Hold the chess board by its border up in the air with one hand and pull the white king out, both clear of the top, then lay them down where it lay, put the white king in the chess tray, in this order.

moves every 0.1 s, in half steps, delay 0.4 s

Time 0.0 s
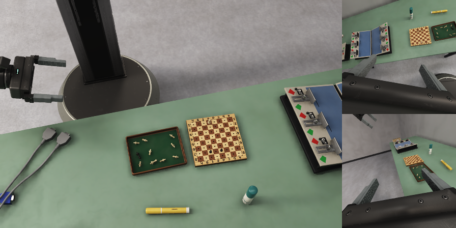C560 R423701397596525508508498400110e308702426 L551667444523579443406534509110e554592538

hold
L499508498499498503500
L497522495495494506500
R500500500 L496546491492490513500
L495570486486484519500
L496584481483480524500
L495590479482478527500
L491594477480478528500
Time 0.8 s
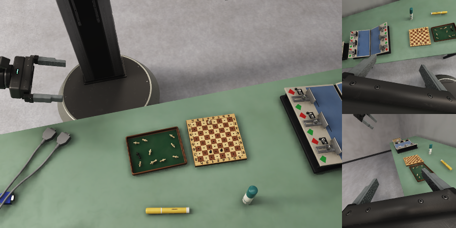C560 R423701397596525507508498400110e308702426 L550670443522579442405531507110e555593538

L490594475482478527500
L488594462484478526500
L488594450489482522496
L485590435491486518500
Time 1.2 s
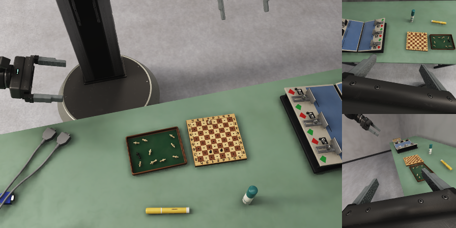C560 R423701397596525508508498400110e308702426 L549686439517575437402515491110e565609535

L483582422495490513493e500702440
L481570411500494510500e484688416
L478560404505498507497e470656397
L476552398508502502500e464620384
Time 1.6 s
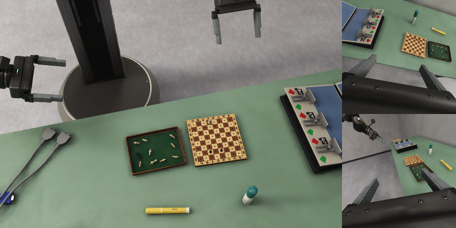C560 R423701397596525507508498400110e308702426 L547705432514572431403497477106e572635531

L475546396510504500497
L475538396512506497500
L475534396514508495497
L476532395513510494500
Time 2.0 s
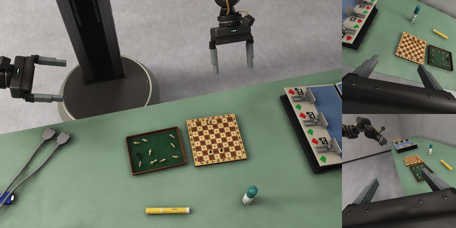C560 R423701397596526508508498400110e308702426 L544717417512572432404491474100e570670516

L477532392514510495497
L479532395514508495500
L480530400511508495500
L485524421509506496500
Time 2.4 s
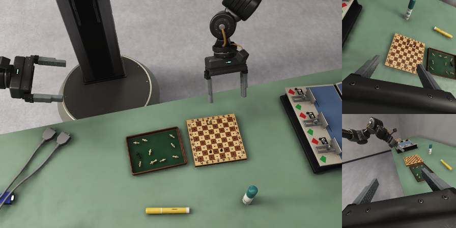C560 R423701397596525507508498400110e308702426 L538726394509578438403494478094e561685492

L489516445508504497500
L497506471
L499502488
hold
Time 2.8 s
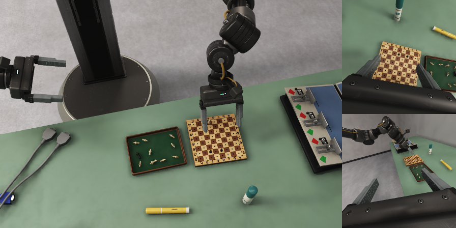C560 R423701397596525507508498400110e308702426 L534733373508583445401499484091e550688471

hold
hold
L503504486
L506510469502500499500
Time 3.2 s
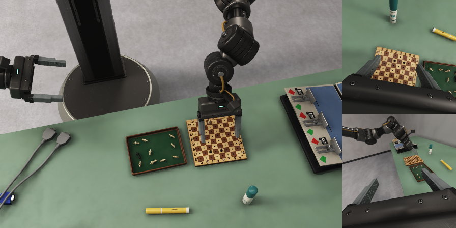C560 R423701397596525508508498400110e308702426 L533735368508584447401500485091e546687463

L510518440506500501500
L513526420506500501500
L509540421506500501500
L507552439504500499500
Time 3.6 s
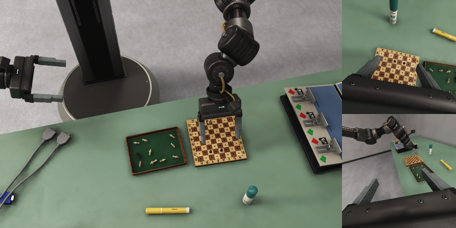C560 R423701397596525508508498400110e308702426 L533735366508584447401500485091e545687463

L506556469
L504554492
L500540514
L496524527
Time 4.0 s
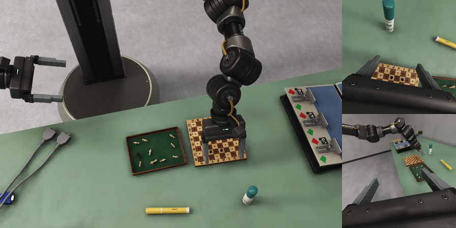C560 R423701397596525507508498400110e308702426 L535742352507587450401500485091e537683451

L496510539
L492502549
L491500562
L490500570e535532561
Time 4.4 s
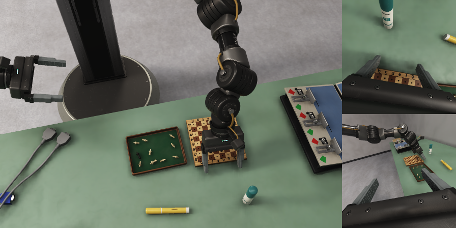C560 R423701397596525508508498400110e308702426 L535751351507587451401500485091e532684447

L489502573
L489502573
L489502573
L489502573
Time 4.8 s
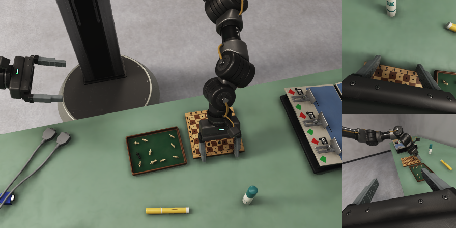C560 R423701397596525508508498400110e308702426 L534751361508587450401500485091e538689456

L491502562
L493500546501500502497
L495486528497496502500
L497470517492492506500
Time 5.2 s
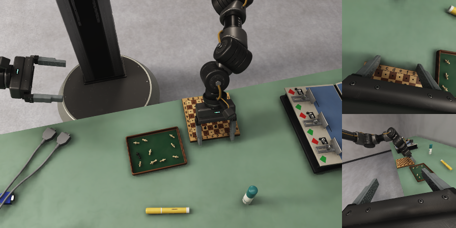C560 R423701397596525508508498400110e308702426 L532751376508586450401500485091e545694468

L498450518484484511494
L498440526479478515489
L499448537475476520500
L499466544474478523495
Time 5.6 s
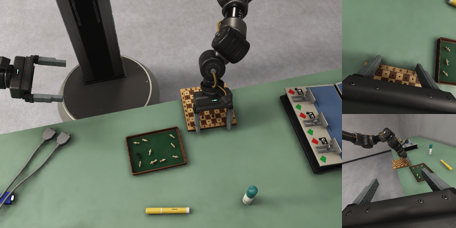C560 R423701397596525508508498400110e308702426 L530750384508586449401499484088e549695476

L501484550474478525500
L499494552473480528496
L498498554473480528500
L500498556473480528495
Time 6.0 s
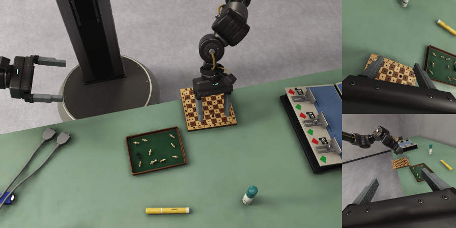C560 R423701397596525508508498400110e308702426 L530740390507578438405485471072e553695485

L500498556473480528500
L500500556474480525495
L498500554474480525500e480516601
L500500556474480525495e470522598
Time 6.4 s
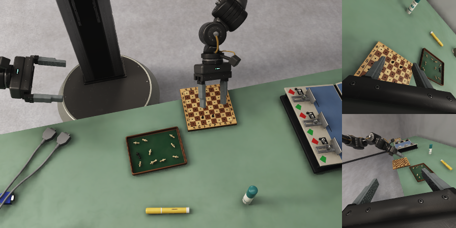C560 R423701397596525508508498400110e308702426 L530738398503569428413466463068e558696505

L501500555473480528500e464522593
L501500555473480528496e459524589
L501500555472478526500e451526584
L501502555474478525495e446528581
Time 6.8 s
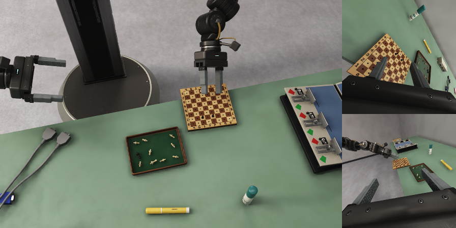C560 R423701397596525508508498400110e308702426 L529738411502555416429442460053e557697526

L503502554474478525500
L503506551473480528496
L502512545473482528500
L502518538473484528497
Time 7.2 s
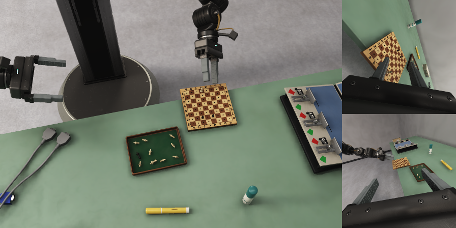C560 R423701397596525508508498400110e308702426 L529737421505540409447424463044e550700543

L501528526472486529500
L500538514472490529500
L499546503473492531500
L501550497473494531497
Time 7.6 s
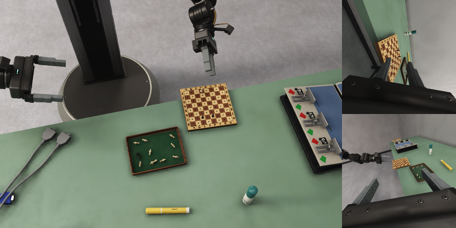C560 R423701397596525508508498400110e308702426 L530739431511526404467410472037e539705556

L501546494475496527500
L501536494482498520500
L499522496491498511500
hold
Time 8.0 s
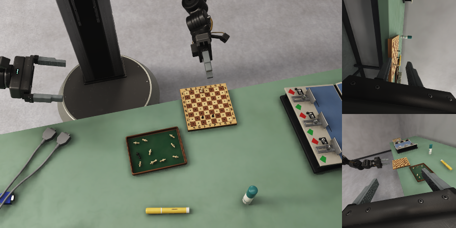C560 R423701397596525508508498400110e308702426 L530746433514510401488401489034e528713560

L500502500500500500500
hold
hold
R507498500501502502500 L502500492500500500497
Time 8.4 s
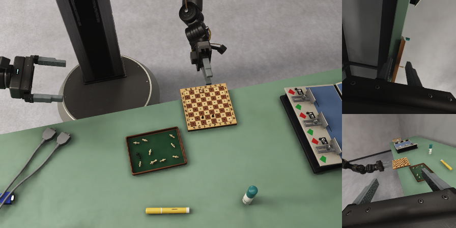C560 R423701397596525508508498400110e308702426 L530753432515500401500400500034e520720556

R514498500501506504491 L503500483500500500492
R528494498502510511500 L504500471
R539492497505514514484 L506500467500500500490
R551490497506516515500 L505500468
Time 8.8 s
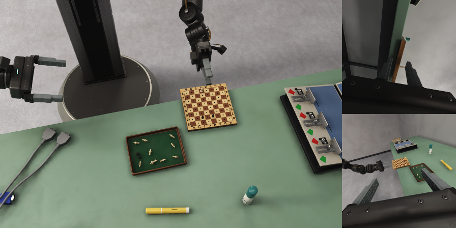C560 R423701397596525507508498400110e308702426 L530753432515500401500400500034e520720556

R555492496505518518492 L503500476500500500497
R557490498505520518500 L501500484
R555488496505520518493 L502500492500500500479
R557490498505520518500 L502500496
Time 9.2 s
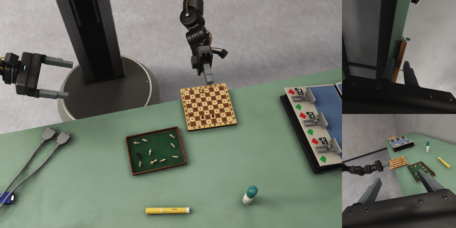C560 R429700396595532501501501400093e312701423 L531753427515500401500400500023e520722552

R555490496505520518492
R558490496506520520500
R557490495506520520493 L502498499
R558490496505520518500e589432453 L500488500
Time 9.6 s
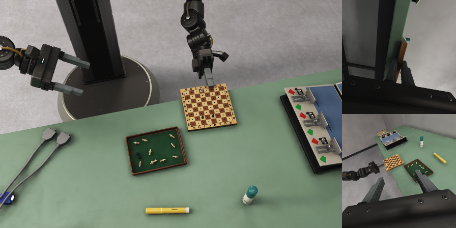C560 R439698396591542492489503401078e324699414 L531752424515500401500400500012e520723549

R555490496505520518492e583418455 L499474498
R554488497505520518500e585406458 L497450495499500498500
R554488497506520520492e589398463 L489432488494502495500
R555490499506518520500e591396474 L476424468488504486500
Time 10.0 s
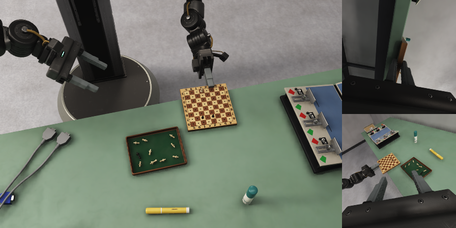C560 R451696395582555481474505404063e340691405 L531752424515500401500400500011e520723549

R555490496505518518492e592394485 L462428448484504480500
R555492496505520518500e590394494 L451434432480506475500
R555494496505520518492e594392506 L445436426478506471500
R557498495505520518500e596398519 L444438425479508469500
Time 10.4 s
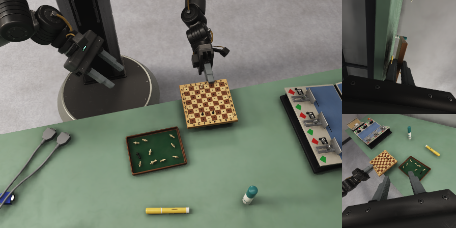C560 R462694394571565473461505408047e357674397 L530743422514499401497400501011e523721550

R559506491505518518495e591410527 L445438426480506470500
R557520485505514514500e578430529 L444436425479508469500
R550532480501510509500e561468526 L444440425480508470500
R537540480501504504500e541502518 L443444428480508470500
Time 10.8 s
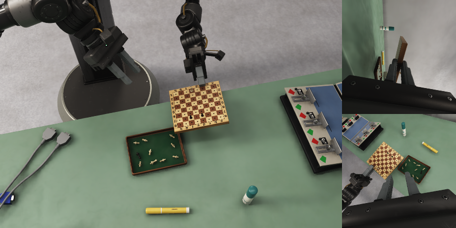C560 R474693393558574467449503414031e374653395 L520730409509485402480403513011e521725541

R526538482 L450446435482506474500
R515534487 L462460451486504480500
R512518492499500498497 L476470468491502487500
R506508498 L487486487
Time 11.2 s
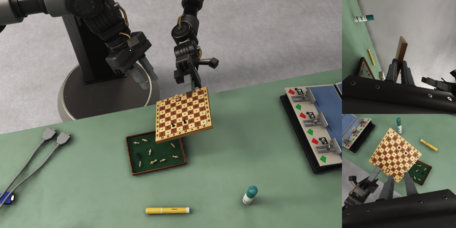C560 R484698390548580464441500419026e390640400 L510718394499471404461412527011e520729525

hold
hold
L500498500
hold
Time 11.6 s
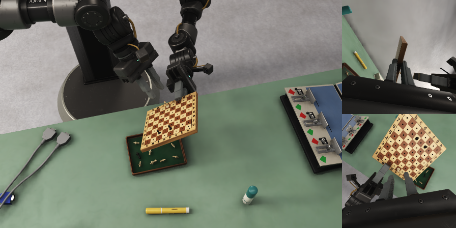C560 R488703387548580464441500419026e394643402 L503711385493464407451420535011e520730513

hold
hold
R505508497
R510518490502498499497
R517532486
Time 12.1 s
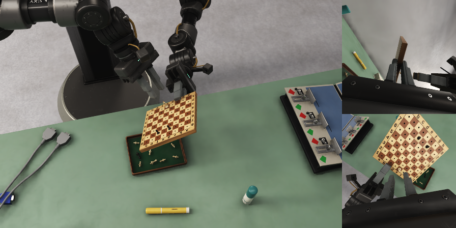C560 R488703387549580464441500419023e394643402 L503711385493464407451420535011e520730512

R520536484503498498500
R519532485
R515524487
R510516493
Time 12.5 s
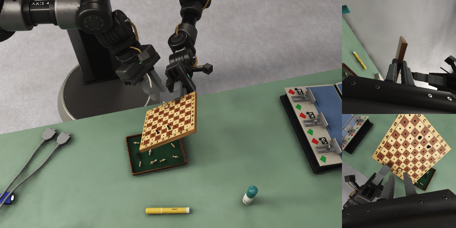C560 R489705387549580464441500419023e395644402 L503711385493464407451420535011e519730512

R505508497500500500497
hold
hold
hold
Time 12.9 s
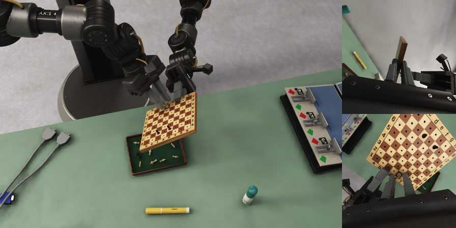C560 R493712383550580466442502419020e397649404 L503711385493464407451420535011e519730512

R498500501500500500483
hold
hold
hold
R498496501
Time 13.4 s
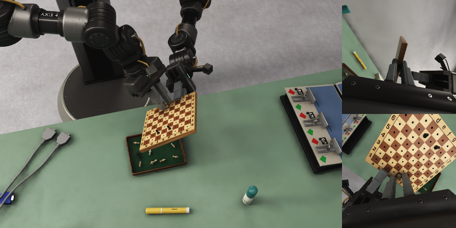C560 R493712383550580466442502419017e398649404 L503711385493464407451420535011e519730512

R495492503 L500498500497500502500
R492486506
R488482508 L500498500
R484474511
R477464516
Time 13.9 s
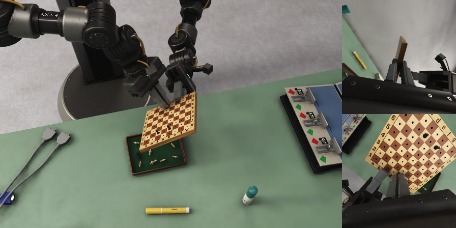C560 R493712383549580466442502419005e398649404 L503711385493464407451420535011e520730512

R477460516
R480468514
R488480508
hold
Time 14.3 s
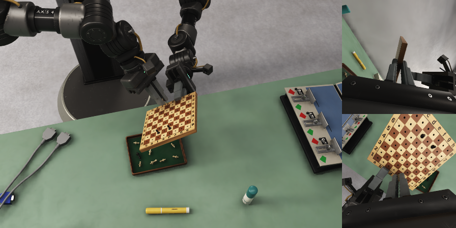C560 R491709384550580466442502419006e396647403 L503711385493463407452420536011e519730512

R498498501
hold
L498498501499500498500
hold
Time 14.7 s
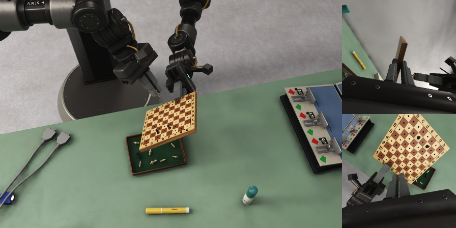C560 R487703387550580466442502419005e393644401 L503711385493463407452420536011e519730512

hold
L507506510501500504500
L517514522504498509500
L531532542510496518500
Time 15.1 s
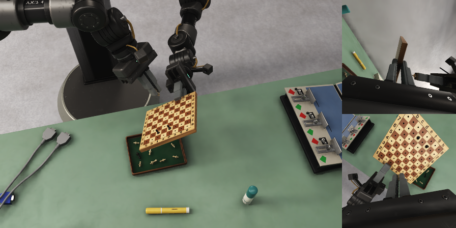C560 R487703387549580466442502419005e393643401 L503711385493463407452420536011e519730512

L541544559514494524500
L551556574518494529500
L556556578517494532500
L560560580517492532500
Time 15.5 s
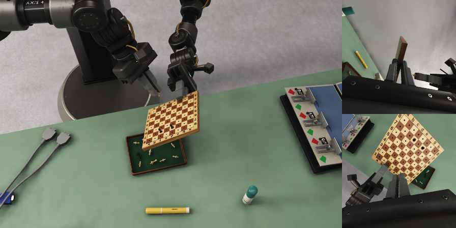C560 R487703387550580466442502419005e393643401 L505713388495465406454418533011e520730514

L559560579517492532500
L558562577520494532500
L556560575519494531500
L550560570516494528500
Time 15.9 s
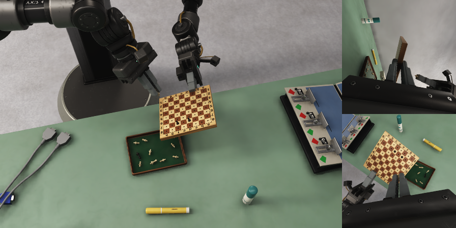C560 R487703387550580466442502419005e393643401 L513723400503476403468408522011e520729529

L542562558513494523500
L526562538509496516500
L514560520506498508500
L503548505
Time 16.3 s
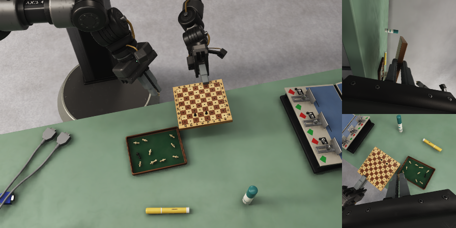C560 R487703387550580466442502419005e393643401 L526736417512492401490401507011e522724545

R498502501 L500536500
R495512503499500498500 L499522498
R489526505498500497500 L498512501500500500516
R480552506494502492500
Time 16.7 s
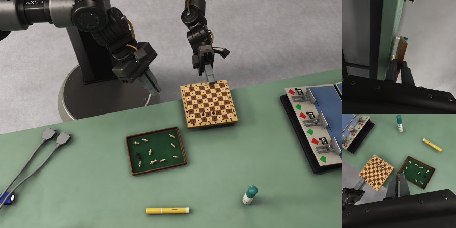C560 R487703387549580466442502419005e393643401 L531748424515500401500400500011e522721550

R472574509490502490500 L499502503502500499520
R466594514489502488500 L497500514508500502500
R465598517488502486500 L495498525516500501508
R462602516490504485500 L492494530525500505500
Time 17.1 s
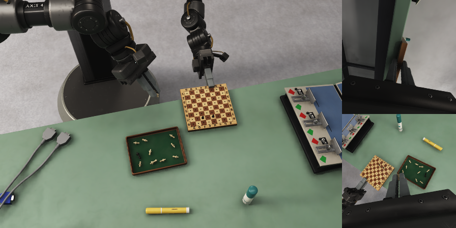C560 R486706388550579465442502419005e391645401 L531752424515500401500400500011e520723549

R462600516488504486500 L489490527533500506506
R467592513489502488500 L486486512538500506500
R475584510493502490500 L484484499539500504506
R487572506495502493500e487536509 L484482487539500504500
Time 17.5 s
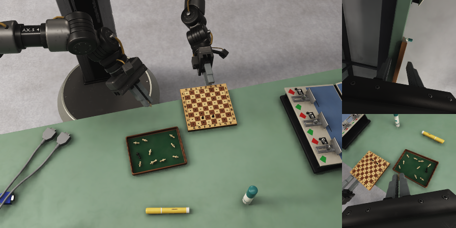C560 R480724390556572459440500420005e383659399 L531752427515507401501400493039e522721552

R494560502 L484482484539500507506
R499546503 L484484484539500507500
R498536501 L484488487539500507506
R500522500 L485488481538502506500
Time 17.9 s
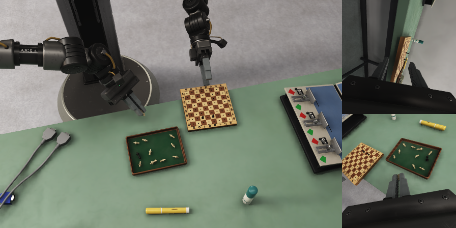C560 R474742393560565454439500421005e374674400 L528750429514532406505405469051e529714555

R500512500500500500514 L492490474537502504505
L500494471529500504500
R500502500 L507498471524498503500
L507500471519500504500
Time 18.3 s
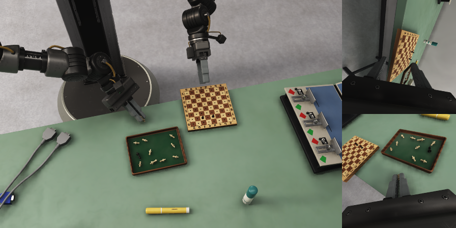C560 R474750393560564453438500421005e374678401 L525747426512556418509417445063e540710546

R498496501500500500503 L508500466517500503500
R497486502502500503500 L507502454514500503500
R493476505507498507500 L506502442511500502503
R490472507514498517500 L507502437509502503500
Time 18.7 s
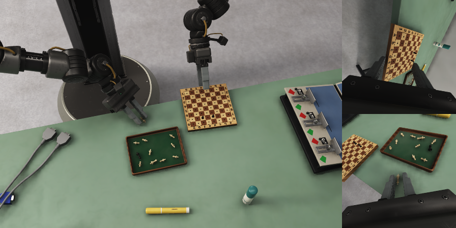C560 R474752393560564453439500421019e375679402 L525746420511570429511428431068e554701528

R487476509520500525504 L509502436509502503500
R488480511524500532500 L509502436510500500500
R487484509525500534500 L510502437510500500500
R487486509523502530500 L509502438508500502500
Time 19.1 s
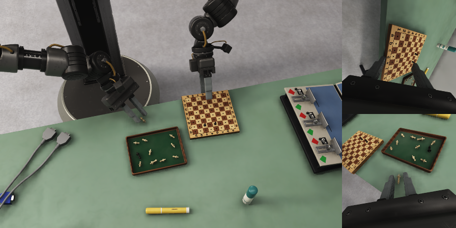C560 R473749394559568455439500421022e374678401 L526746411510576436511435425068e556700512

R488488508517502525500 L509502438508500502500
R492494506510500515500 L505500448508500502500
L504500461
L502500479503500501500
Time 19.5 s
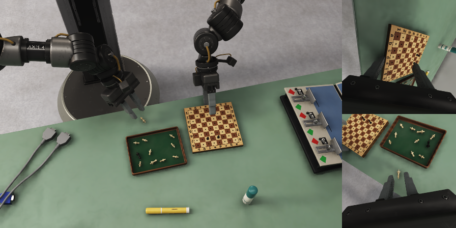C560 R470745395544584467439500420026e380673401 L528747398509580441512440421071e553701496

hold
hold
hold
hold
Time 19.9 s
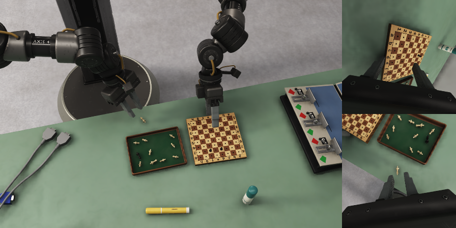C560 R469744396536589472439500421026e385669402 L529747389508583444512444418071e549700485

R507504495503504505500 L498492508
R512508492508508509500 L498480521
R521512488512514514500 L503460539e526474514
R525516487514516517500 L507442553e544448518
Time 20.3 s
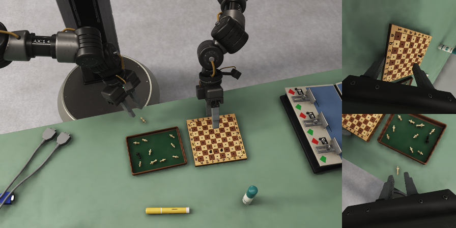C560 R469744396536589472439500421026e385669402 L530747389508583445512444418071e549700484

R525524487515516519500 L512428557e557422519
R519528489514514517497 L514430556e557412519
R510530493 L512444545e545422516
R503524498502504503495 L506464530e532440512
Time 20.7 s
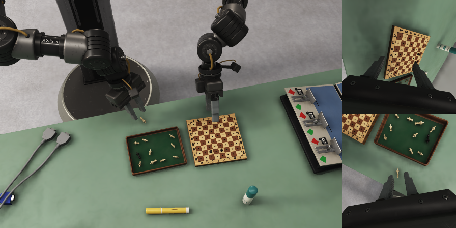C560 R472746394528593476434501425026e391668404 L530742394508583444512444418071e551698485

R499518498 L502480513
R497510499
R500504500
hold
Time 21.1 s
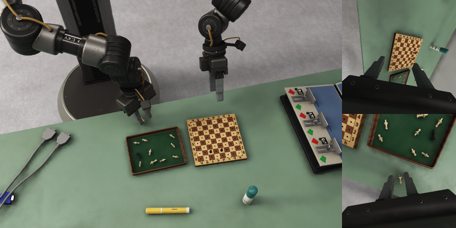C560 R475751393518597482428500430026e405668412 L532730404509583444512444418071e561684489

hold
R498500501500500500487
hold
hold
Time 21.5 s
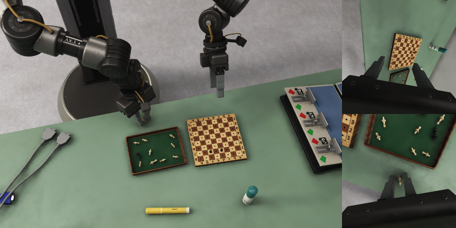C560 R475753393518597481428500430021e405669412 L532728404508583445512444418071e563679490

hold
R500498500
R500486500
R501470497
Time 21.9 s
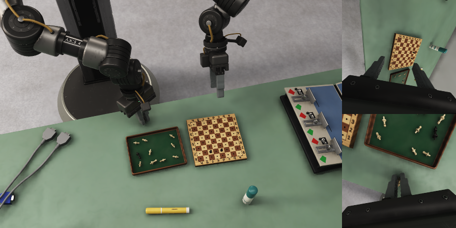C560 R475753393518597481428500430009e405669412 L532728404508583445512444418071e563679490

R505448489498498497500
R511434480494496492500
R526444460487494485500
R540468441480492478500
R546488429475490474500
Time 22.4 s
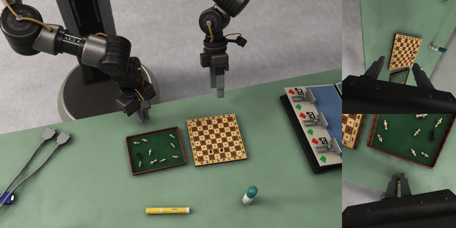C560 R475749392518597481428500430009e405668412 L532728404508583445512444418071e563679490

R547492427475490474500
R538494442480490478500
R528496456483494482500
R513500477
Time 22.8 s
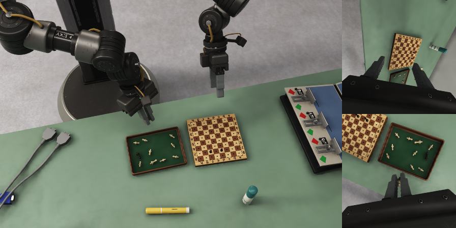C560 R481740384530592473431501427009e402663409 L532728405508583445512444418071e563679490

hold
R502500499499498498500
hold
hold
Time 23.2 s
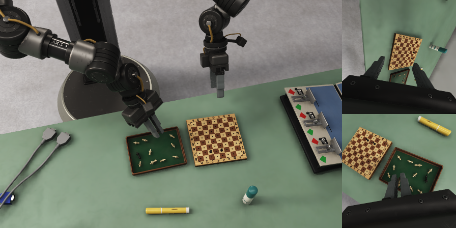C560 R488739373543583464435500424009e399665407 L532728404508583445512444418071e563679490

hold
R500510500
R502522499
R503536498
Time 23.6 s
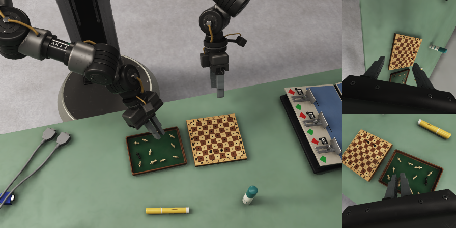C560 R488739373544582463436500423009e398665407 L532728404508583445512444418071e563679490

R505542497
R503540498
R502530499
R500516500
R500508500500500500512
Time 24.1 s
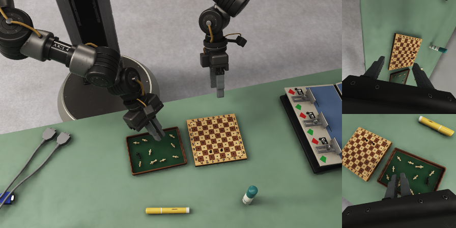C560 R489743372544582463436500423009e399667408 L532728404508583445512444418071e563679490

hold
hold
R498500501
hold
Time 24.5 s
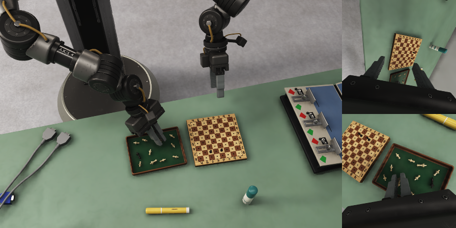C560 R489750372544582463436500423009e401671411 L532728404508583445512444418071e563679490

hold
R500498500
R498484501
R495466503500500500510
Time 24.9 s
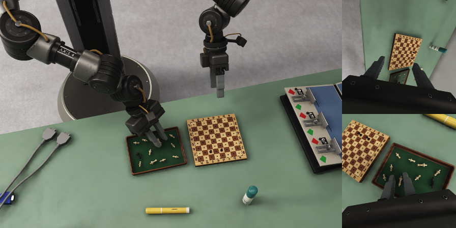C560 R489750372544582463436500423021e401671411 L532728404508583445512444418071e563679490

R487436509
R478414517500500500521
R470396523
R468400527500500500506
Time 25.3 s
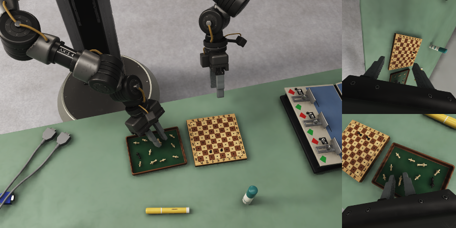C560 R489749372544582463436500423021e401671411 L532728404508583445512444418071e563679490

R474420523
R481446515
R490474507
hold
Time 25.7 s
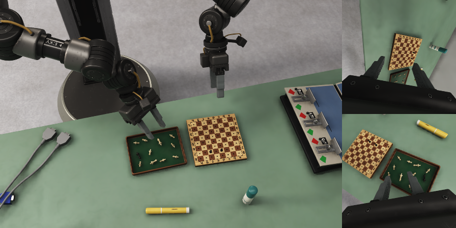C560 R485734375544582463436500423042e394662404 L532728404508583445512444418071e563679490

hold
hold
hold
hold
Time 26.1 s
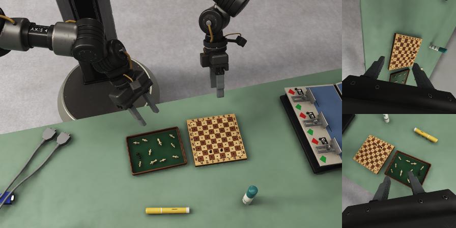C560 R481722379544582463436500423045e390656401 L532728405508583445512444418071e563679490

hold
hold
hold
hold
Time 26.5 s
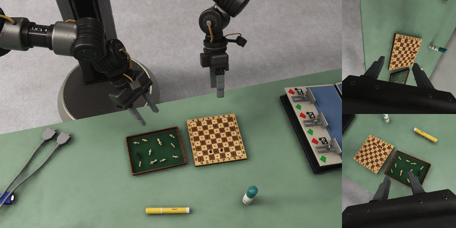C560 R481722379544582463436500423045e390656401 L532728404508583445512444418071e563679490

hold
hold
hold
hold
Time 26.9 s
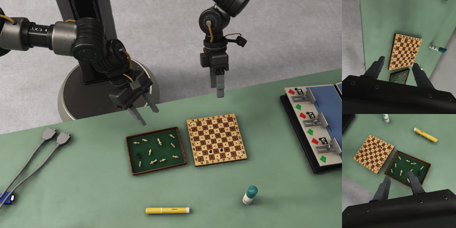C560 R482722378544582463436500423045e390656401 L532728404508583445512444418071e563679490

done
